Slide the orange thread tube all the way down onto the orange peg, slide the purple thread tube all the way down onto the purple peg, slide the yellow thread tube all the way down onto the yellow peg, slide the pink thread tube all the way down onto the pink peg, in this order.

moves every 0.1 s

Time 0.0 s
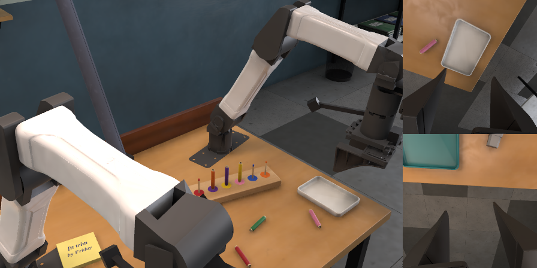C532 R482638328498600502563500577075 L576640443498600501563500577075

L500500500500500500460
L495499498500501500460
L488497494500502500460
L477494490500504500479
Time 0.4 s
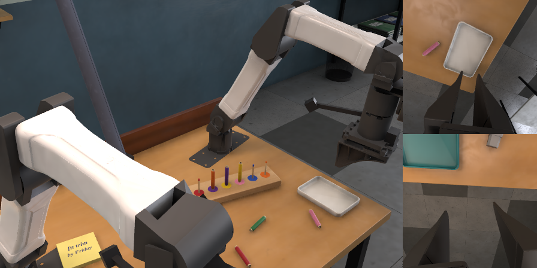C532 R482638328498600502563500577075 L574640442498600501564501577024

L465491485500506499500
L454489484500508499500
L446487484500509499500
L442488488500510499500
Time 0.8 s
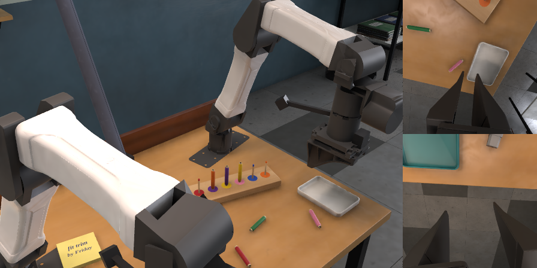C532 R482638328498600502563500577075 L553635435499600501573500568020

L440490493499510499500
L439493499500511500500
L440495505500511499500
L441498511500512499500
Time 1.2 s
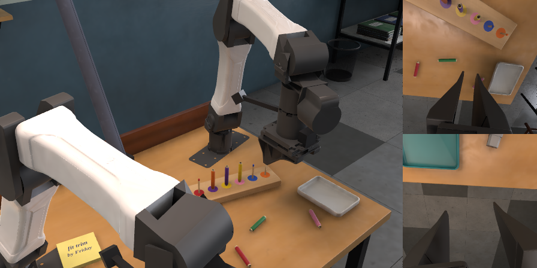C532 R482638328498600502563500577075 L529633434499600501583500556020

L441500517499512499500
L446504521499512500500
L455508524500511500500
L466512522500508499500
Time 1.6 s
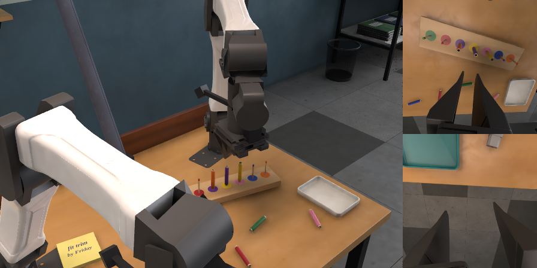C532 R482638328498600502563500577075 L508635442499600500591500542020

L478513516500505499500
L489509509499503500500
hold
hold
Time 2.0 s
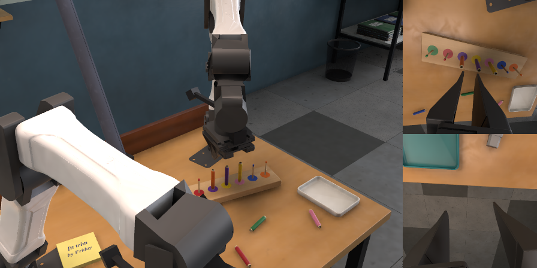C532 R482638328498600502563500577075 L504638446500600500592500539020

hold
L493514498498502501500
L487527495495504502500
L490533496496504502500
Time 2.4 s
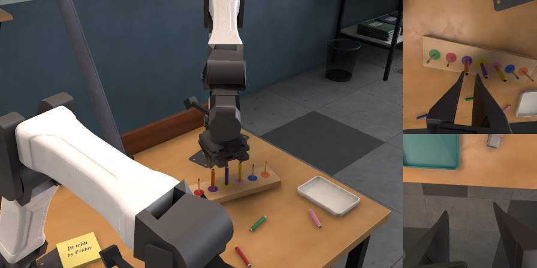C532 R482638328498600502563500577075 L501645445498600496593503536020

L496530496
L498527498
L499524500
L499517501
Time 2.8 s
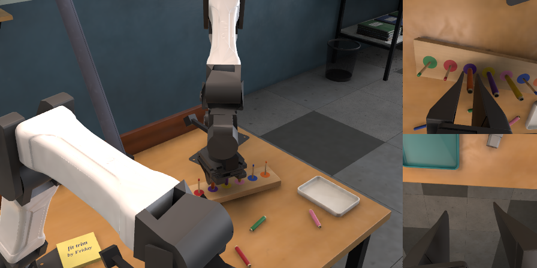C532 R482638328498600502563500577075 L501655443498600494593504535020

L499511501501500501487
L500506501
L499504502
hold
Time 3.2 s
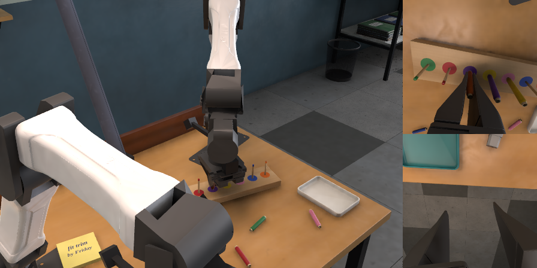C532 R482638328498600502563500577075 L501656443497600494593505535008

L500504502501500500497
hold
hold
L500497502
L499489502500500500500
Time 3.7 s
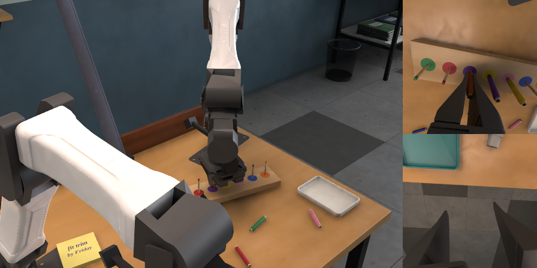C532 R482638328498600502563500577075 L501655444497600495593504535008

L499480501
L500474500
L500472500
L501473500
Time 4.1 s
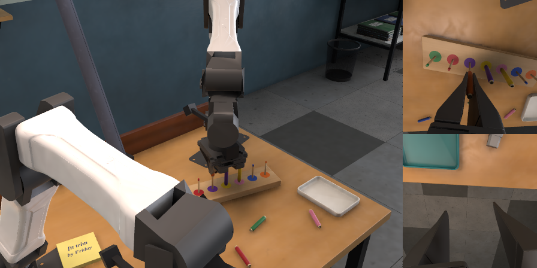C532 R482638328498600502563500577075 L501647444497600495593504536008

L509477501
L520481502
L532486505500500499500
L541489508
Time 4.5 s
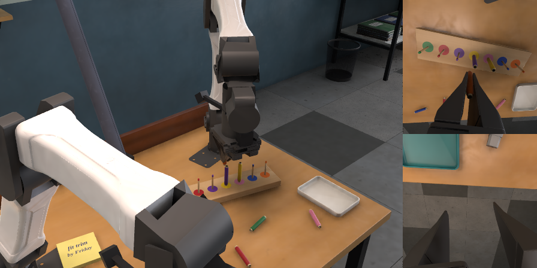C532 R482638328498600502563500577075 L510639445498600496593503535008

L546493513499500499500
L547496517499500498500
L543501520
L537507522500500499500
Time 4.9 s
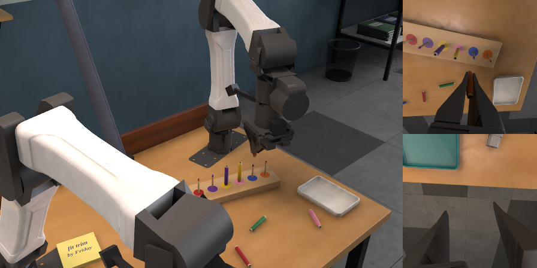C532 R482638328498600502563500577075 L529639452500600494594502535008

L527511519
L518513514
L510512508
L504509505
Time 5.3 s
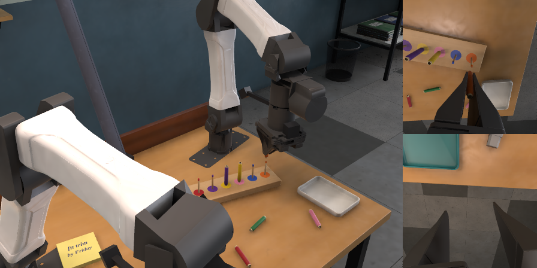C532 R482638328498600502563500577075 L535644457501600495594501535008

L501505502
hold
hold
hold
L500504502
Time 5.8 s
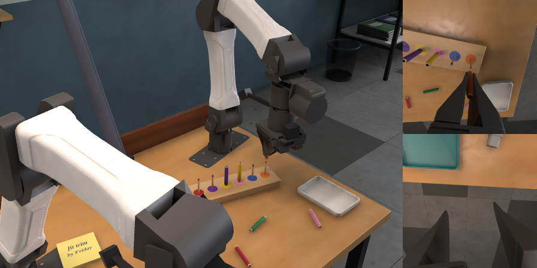C532 R482638328498600502563500577075 L535644457501600495593501535008

L500507503
L500508502
L500507500
hold
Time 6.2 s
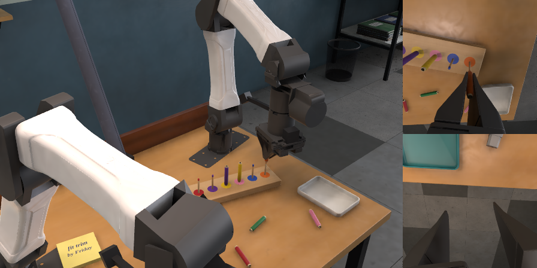C532 R482638328498600502563500577075 L536647458501600495593501536008

hold
L499501500500500500500
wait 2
L500508500
L499515500
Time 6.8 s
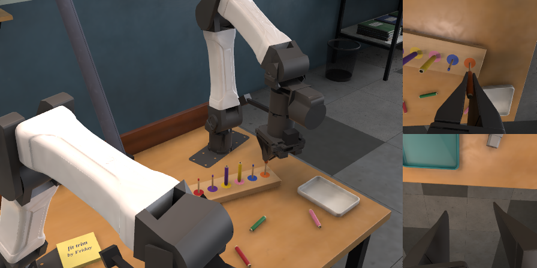C532 R482638328498600502563500577075 L535649458501600495593501536008

L499520500
L500520500
L499517499
L499513499
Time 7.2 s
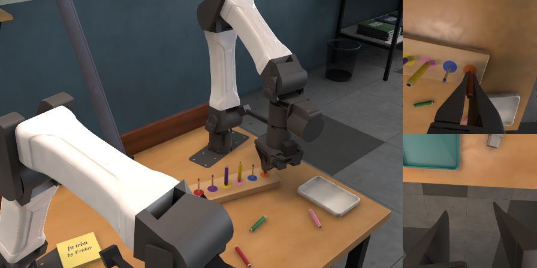C532 R482638328498600502563500577075 L535656457501600495593501536008

hold
L500504500
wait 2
L499503500500500500512
hold
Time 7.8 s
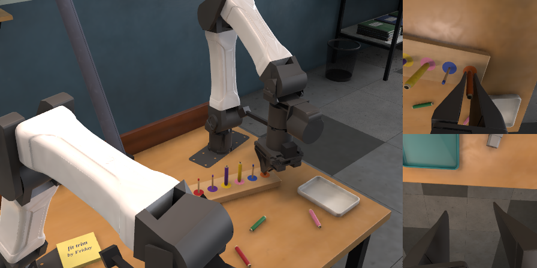C532 R482638328498600502563500577075 L535657457501600495593501536020

hold
hold
L500499500
L500491500
L499479499500501500500
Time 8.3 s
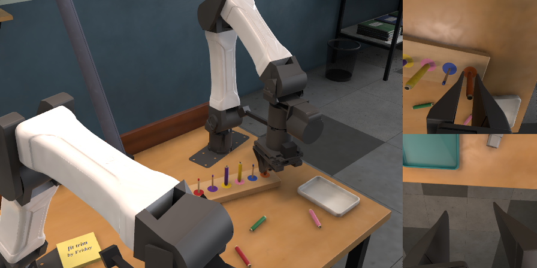C532 R482638328498600502563500577075 L535656458501600495593501536020

L500468499
L496461497
L488457492
L475463485500500501500
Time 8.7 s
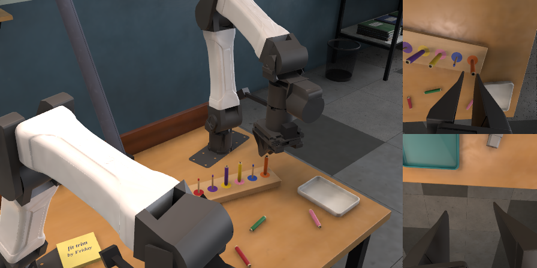C532 R482638328498600502563500577075 L533642456501600495594501535020

L459477480
L451492480500500502500
L451504485
L462512491501500501500
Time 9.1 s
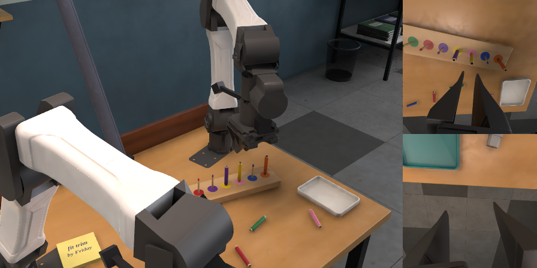C532 R482638328498600502563500577075 L516637448499600494593504535020

L475516497
L487514500
L495508501
hold
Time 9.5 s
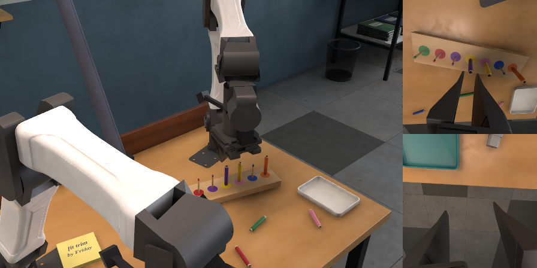C532 R482638328498600502563500577075 L509641447498600494594504535020

hold
L501517501
L501531501
L501535501
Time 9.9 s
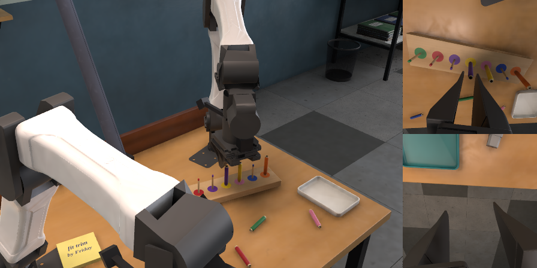C532 R482638328498600502563500577075 L509648448498600495593504535020

L501528499
L501520499
L501515501501501500488
L501509502
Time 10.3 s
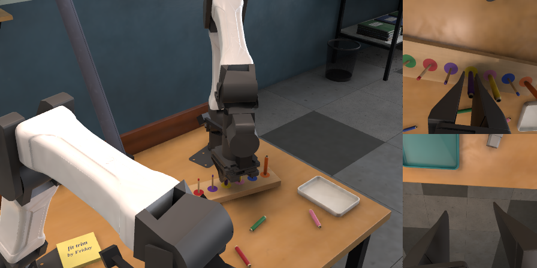C532 R482638328498600502563500577075 L509656447498600495594504535009

L501505501
L501505501501500500497
L501505501
hold
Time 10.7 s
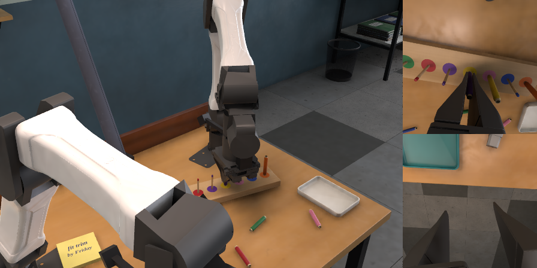C532 R482638328498600502563500577075 L509656447497600495594504535008

hold
hold
hold
hold
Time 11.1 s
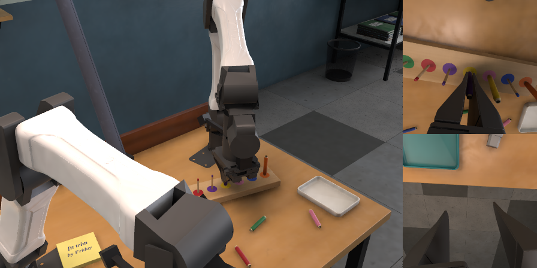C532 R482638328498600502563500577075 L509656447498600495594504535008

hold
hold
L501498501
L500490501500500500500
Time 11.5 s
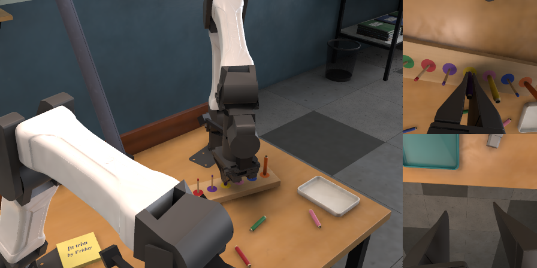C532 R482638328498600502563500577075 L509656447498600495594504535008

L500480500
L501474499
L500472499
L498473500
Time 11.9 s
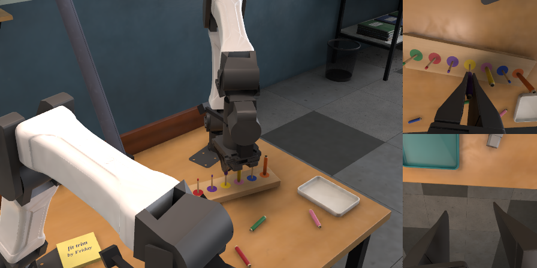C532 R482638328498600502563500577075 L509647447498600495594504534008

L491478497
L483485493
L480496491
L482505492
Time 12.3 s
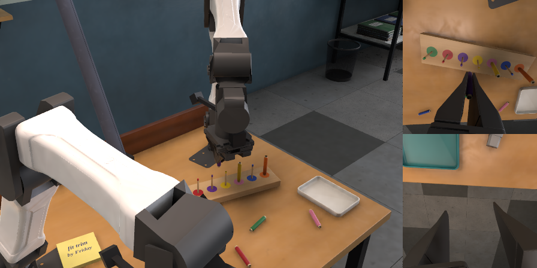C532 R482638328498600502563500577075 L503641445497600494594505534008

L488509496501500500500
L494509499
hold
hold
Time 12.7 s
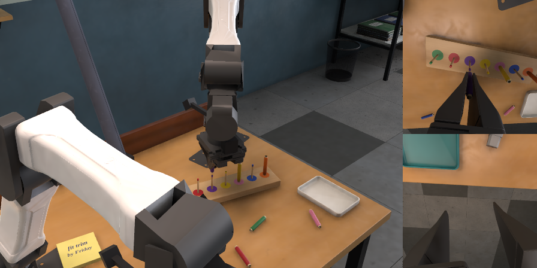C532 R482638328498600502563500577075 L500644444497600495594505535008

hold
L501503501
L501506501
L500508501
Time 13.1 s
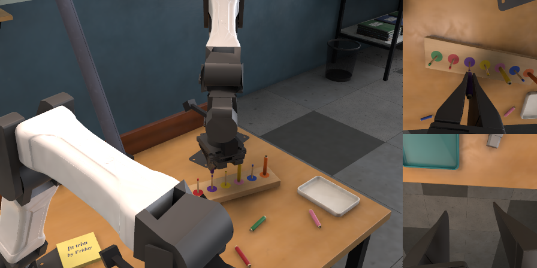C532 R482638328498600502563500577075 L500645444497600495594505535008

L500508500
L501506500
hold
hold
hold
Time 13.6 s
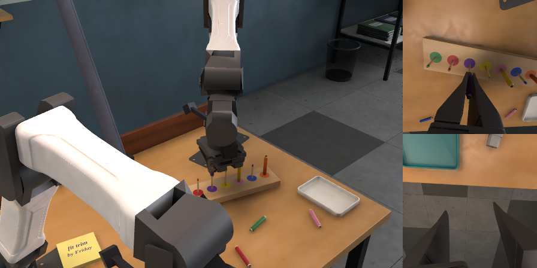C532 R482638328498600502563500577075 L500647444497600495594505535008

L501508500
L501515500
L500519501
L500520501
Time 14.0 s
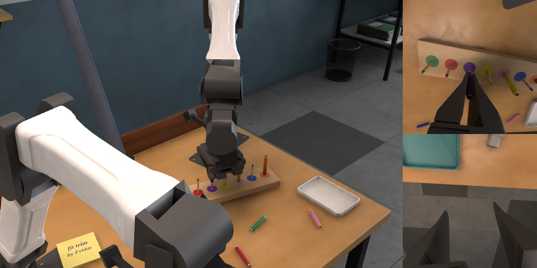C532 R482638328498600502563500577075 L500652444497600495594505534008

L500517500
L501513500
L501508500
hold
hold
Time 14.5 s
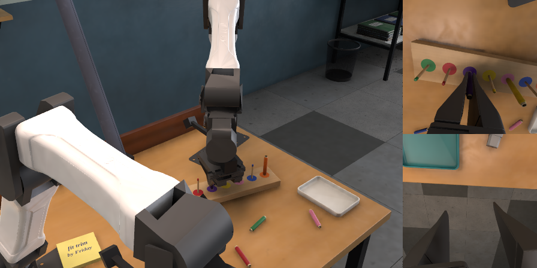C532 R482638328498600502563500577075 L500656444497600495594505535008

L501504501500500500512
hold
hold
hold
L500498500
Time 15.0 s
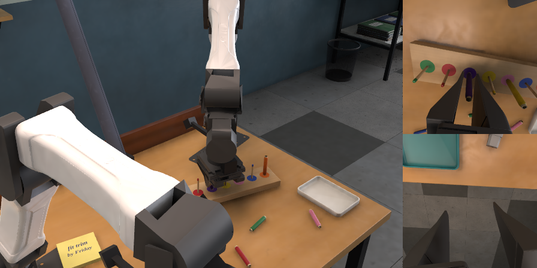C532 R482638328498600502563500577075 L500656444497600494594505535020

L500491500
L500479499
L500466498
L507460501
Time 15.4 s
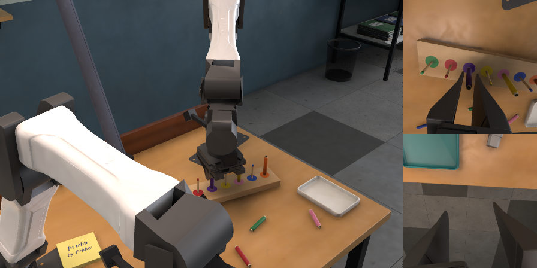C532 R482638328498600502563500577075 L500651444497600495594504535020

L519459506
L531470511500500499500
L538488515
L534503515500500499500
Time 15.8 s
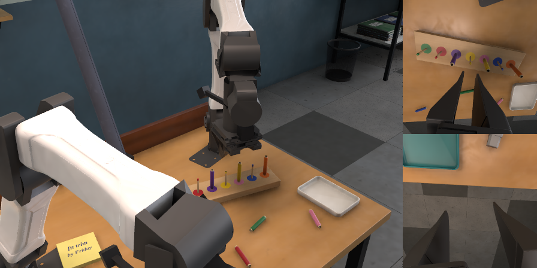C532 R482638328498600502563500577075 L511638448498600495594504535020

L521511511
L510511507
hold
L502502501
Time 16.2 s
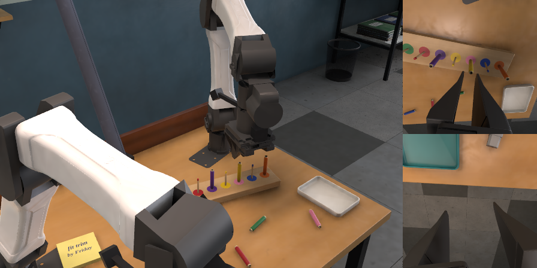C532 R482638328498600502563500577075 L517642451498600495594503535020

hold
hold
L500516500
L500531500500499500500
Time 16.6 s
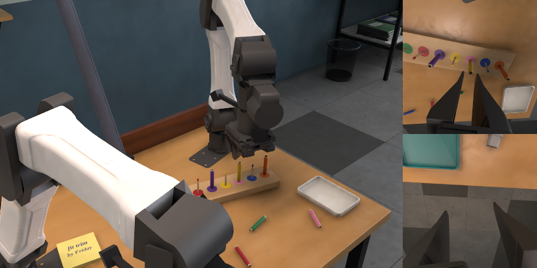C532 R482638328498600502563500577075 L517642451499600495594503535020

L501535500501499500500
L501530499
L502521499
L501514501500500500487
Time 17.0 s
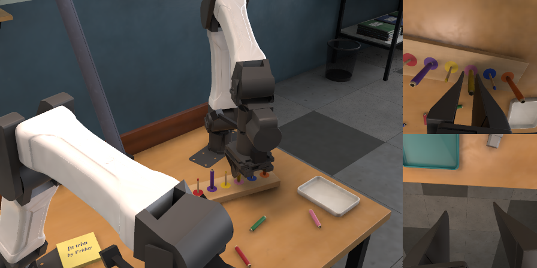C532 R482638328498600502563500577075 L517655450499600495594503535020

L500507501
L501504502
hold
L500503501
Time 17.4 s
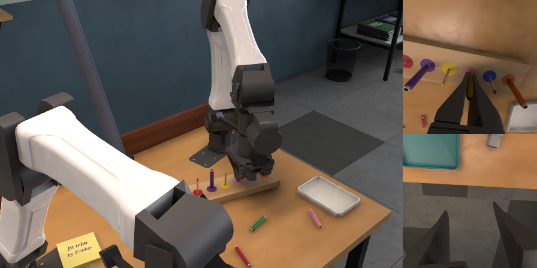C532 R482638328498600502563500577075 L517657450499600494594503535008

L500503501501500500497
hold
hold
hold
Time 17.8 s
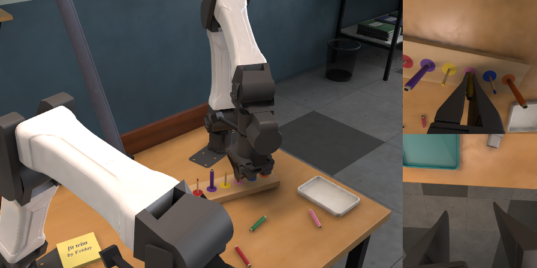C532 R482638328498600502563500577075 L517657450499600494593503535008

L500495501
L500488501
L501480500
L500475500
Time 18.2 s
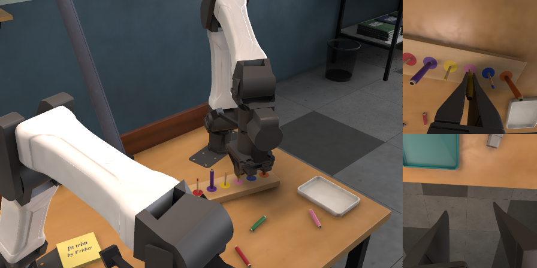C532 R482638328498600502563500577075 L517654451498600495594503535008

L500473500
L499475499
L491480495499500500500
L483486491
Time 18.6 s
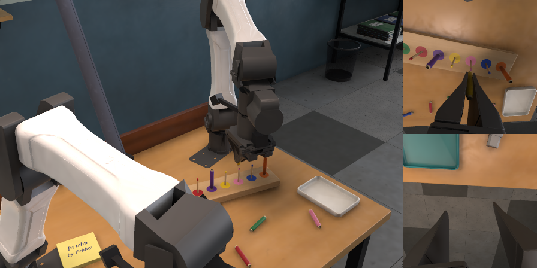C532 R482638328498600502563500577075 L516644450498600495593503535008

L480496490499500500500
L483505493
L489509497
L494509499
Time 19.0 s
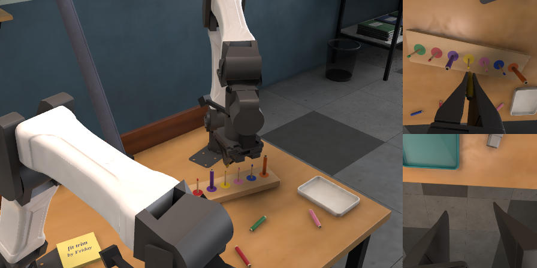C532 R482638328498600502563500577075 L509644447498600494593504535008

L498506500
hold
L500502501501500500500
hold
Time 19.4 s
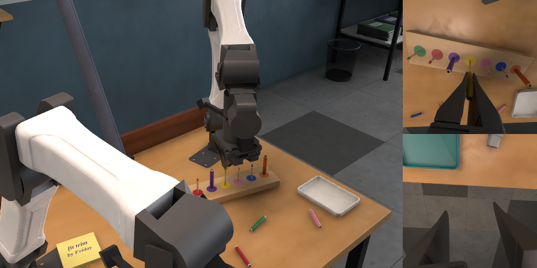C532 R482638328498600502563500577075 L509645447498600494593504535008

hold
L500502501500500500500
L501504501
L500506501
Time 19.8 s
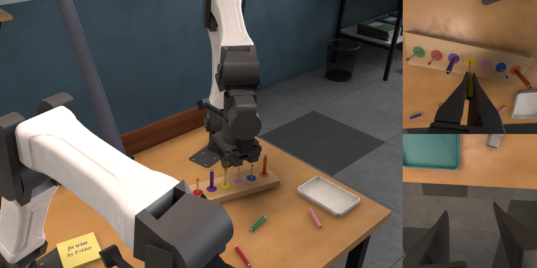C532 R482638328498600502563500577075 L509646447498600494593504536008

L500506500
L500504500
hold
hold
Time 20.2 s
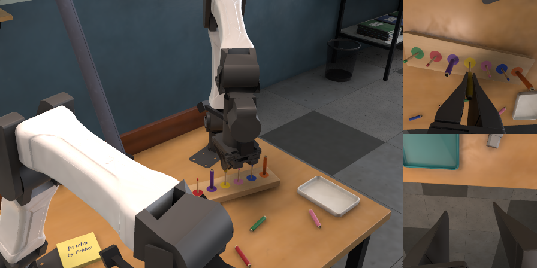C532 R482638328498600502563500577075 L509647447498600494593504535008

L499508501
L499515501
L499520501
L499520501
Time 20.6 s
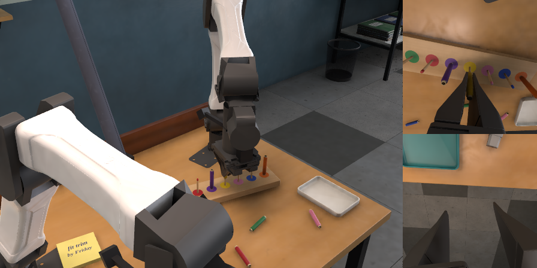C532 R482638328498600502563500577075 L509653447498600494593504535008

L500518501
L500514501
L499508501
hold
hold
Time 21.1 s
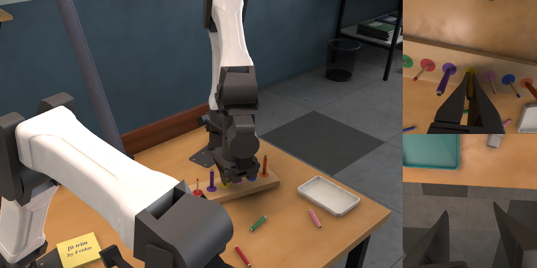C532 R482638328498600502563500577075 L509657447498600493593504535008

L500503501501500500512
hold
hold
hold
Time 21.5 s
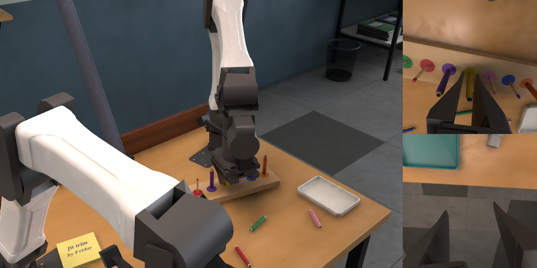C532 R482638328498600502563500577075 L509657447498600494593504535020

L500498501
L500491501
L499479500
L499466499
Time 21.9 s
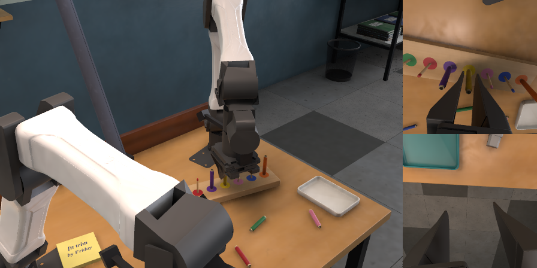C532 R482638328498600502563500577075 L508653448498600495593504535020

L504461494495501501500
L513461485489502503500
L525473476482503504500
L539489468475504504500
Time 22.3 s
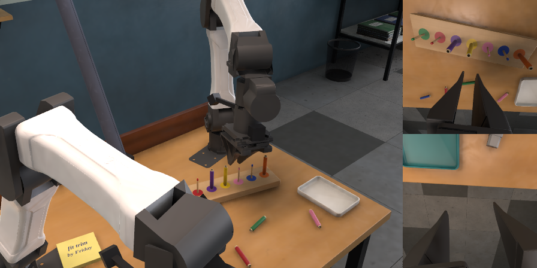C532 R482638328498600502563500577075 L516639441494597477594514531020

L549504467472505500510
L556511470471505495500
L560513476471505489500
L562513482473505485500
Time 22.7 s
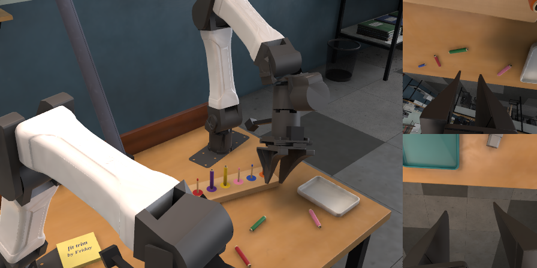C532 R482638328498600502563500577075 L539644429499581442597515518030

L558514489477505483500
L553517495481503482500
L537519499487502486500
L520519501494501492500
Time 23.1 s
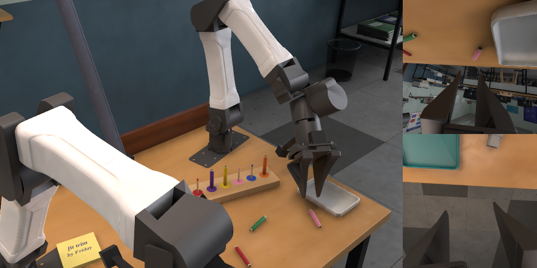C532 R482638328498600502563500577075 L557650427512564424599496512030

L508514501497500497500
L502507500499500499500
hold
hold
hold
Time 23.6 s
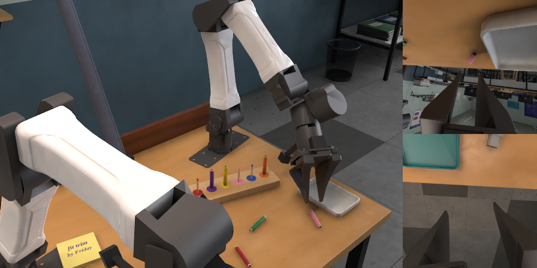C532 R482638328498600502563500577075 L558652427513563423599495512030

L500514497
L501525493
L500524494501500501500
L500513496
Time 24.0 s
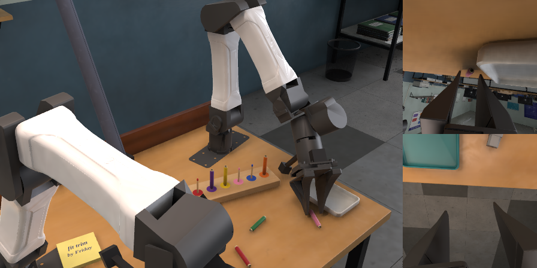C532 R482638328498600502563500577075 L558660425512563423599495512030

L500505498
L500504499
hold
hold
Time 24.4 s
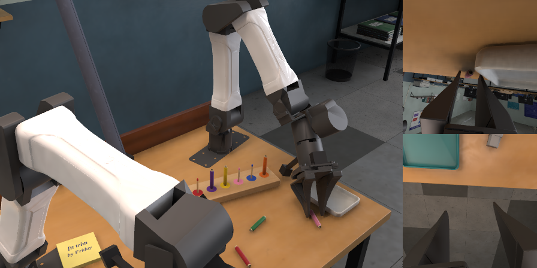C532 R482638328498600502563500577075 L559660424513563423599495512030

hold
L498502501500500501478
hold
L498503500501500500500
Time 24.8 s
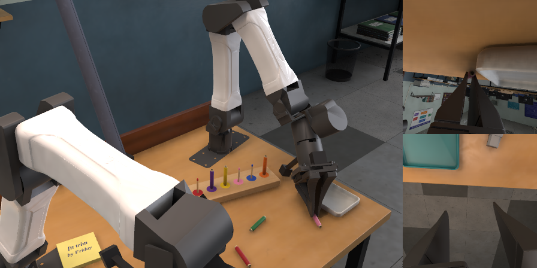C532 R482638328498600502563500577075 L559660424512562423599495512008

L498503500501500500497
hold
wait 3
L499494500
L497485499501501500500
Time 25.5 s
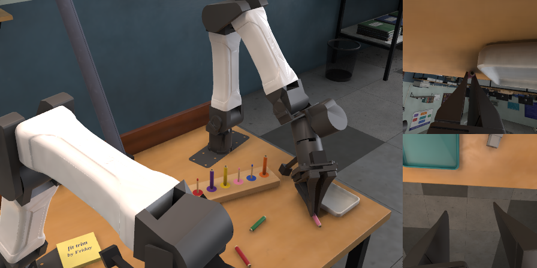C532 R482638328498600502563500577075 L558659424512563423599495512008

L489476495504505497500
L478473493509510494500
L464475494514516491500
L454481499518521488500
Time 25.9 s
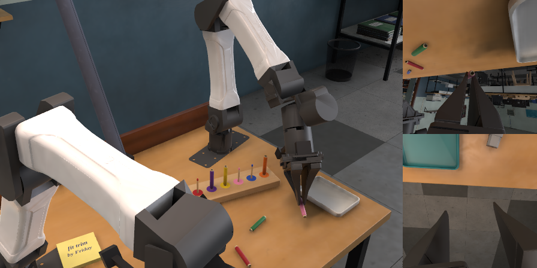C532 R482638328498600502563500577075 L547650422506573432599486494008

L452487506519523486500
L455489512519525484500
L461489517517525483500
L465489520516526483500
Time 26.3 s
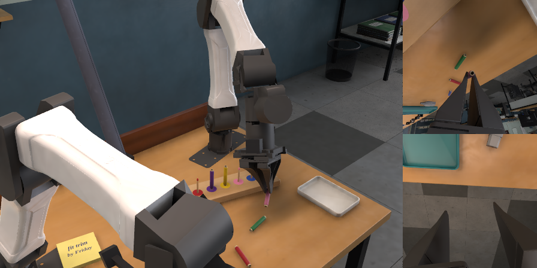C532 R482638328498600502563500577075 L530646427503587451586472456008

L469489521515526482500
L473489521514526481500
L477489521513526481500
L482489521512526481500
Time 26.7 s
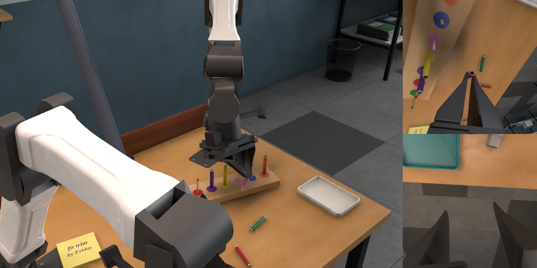C532 R482638328498600502563500577075 L520643435510593465561467428008

L485488520511527480500
L489487519510527480500
L491486517509527479500
L494487515509527479500
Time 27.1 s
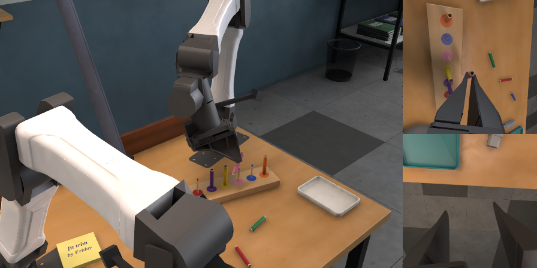C532 R482638328498600502563500577075 L514638443527593473515468406008

L495488513508527478500
L497489511508527478500
L497492510508527478500
L499497509507526478500
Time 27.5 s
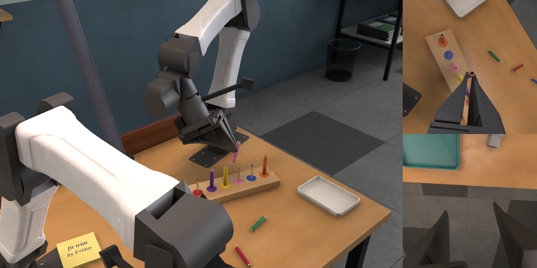C532 R482638328498600502563500577075 L512634448543585471472482406008

L502506510507522481500
L506512509506515485500
L506512507504509490500
L505509504502505494500
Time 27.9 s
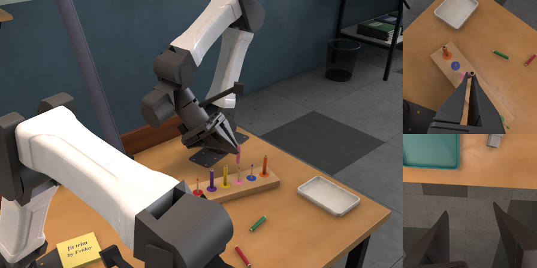C532 R482638328498600502563500577075 L514639451553579469453497412008

L503505502
hold
hold
hold
L501502499
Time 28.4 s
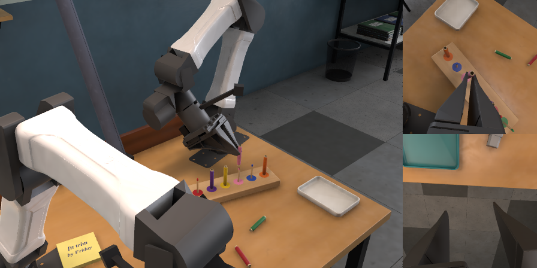C532 R482638328498600502563500577075 L515640452553578469453497412008

L502505499500500499500
L501506500
L500506499
L501504499
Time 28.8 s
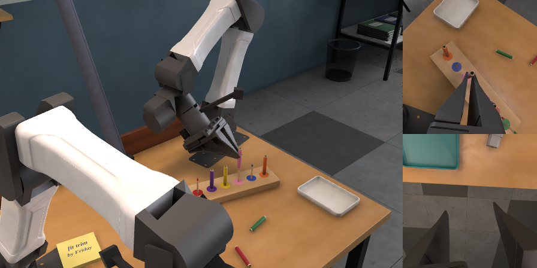C532 R482638328498600502563500577075 L515642452554578469453498412008

L500503500
hold
hold
L502508500
L502515501
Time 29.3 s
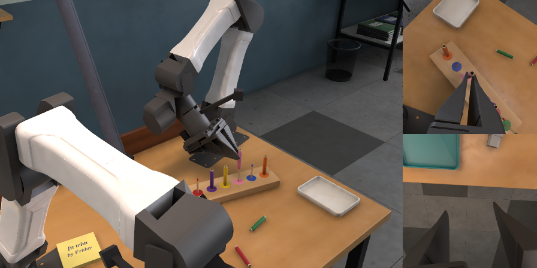C532 R482638328498600502563500577075 L515643452554578469453497412008

L500519501
L499518500
L500516500
L500513500
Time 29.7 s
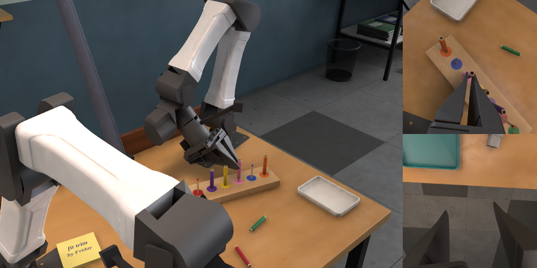C532 R482638328498600502563500577075 L515650452554578469453498412008

L500508500
hold
hold
L499503501501500500512
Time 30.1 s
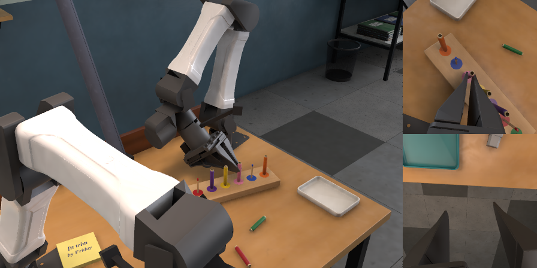C532 R482638328498600502563500577075 L515652452554578469452498412008

hold
hold
hold
L499498501
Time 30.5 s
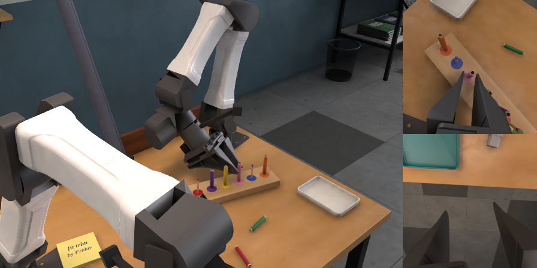C532 R482638328498600502563500577075 L515652452555578469452499412020

L498491501
L497480501500500501500
L496470501
L502462499499494503500
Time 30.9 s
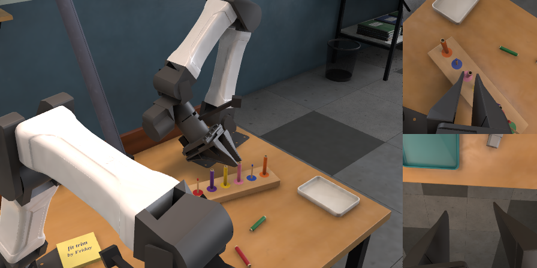C532 R482638328498600502563500577075 L514647452554578469452498412020

L513456495498484505500
L522455493497477507525
L528459495497475508500
L526469499498478507500
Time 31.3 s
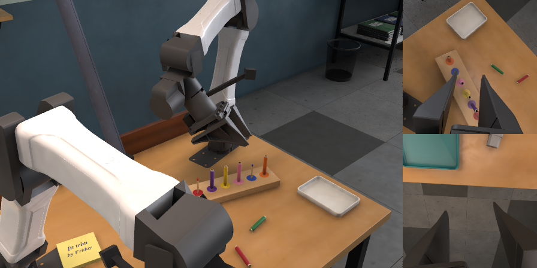C532 R482638328498600502563500577075 L520630450554581478473492404040

L520478501498484505500
L512488502499490502500
hold
hold
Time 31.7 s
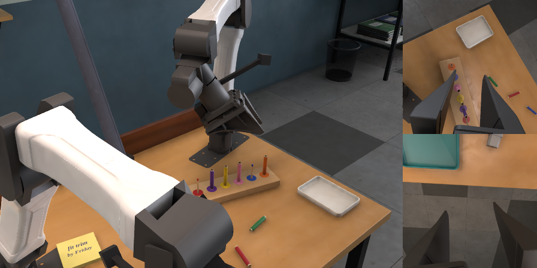C532 R482638328498600502563500577075 L527622450554583487493489401045

L500499500
hold
hold
L500500500500500501500
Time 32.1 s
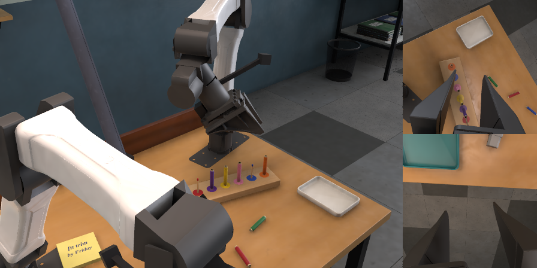C532 R482638328498600502563500577075 L527622450554583487493489401045

hold
hold
hold
hold
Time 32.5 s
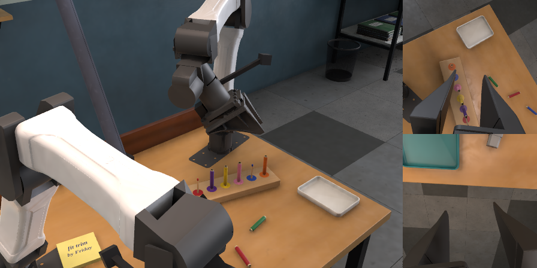C532 R482638328498600502563500577075 L527622450553584487493489401045

done
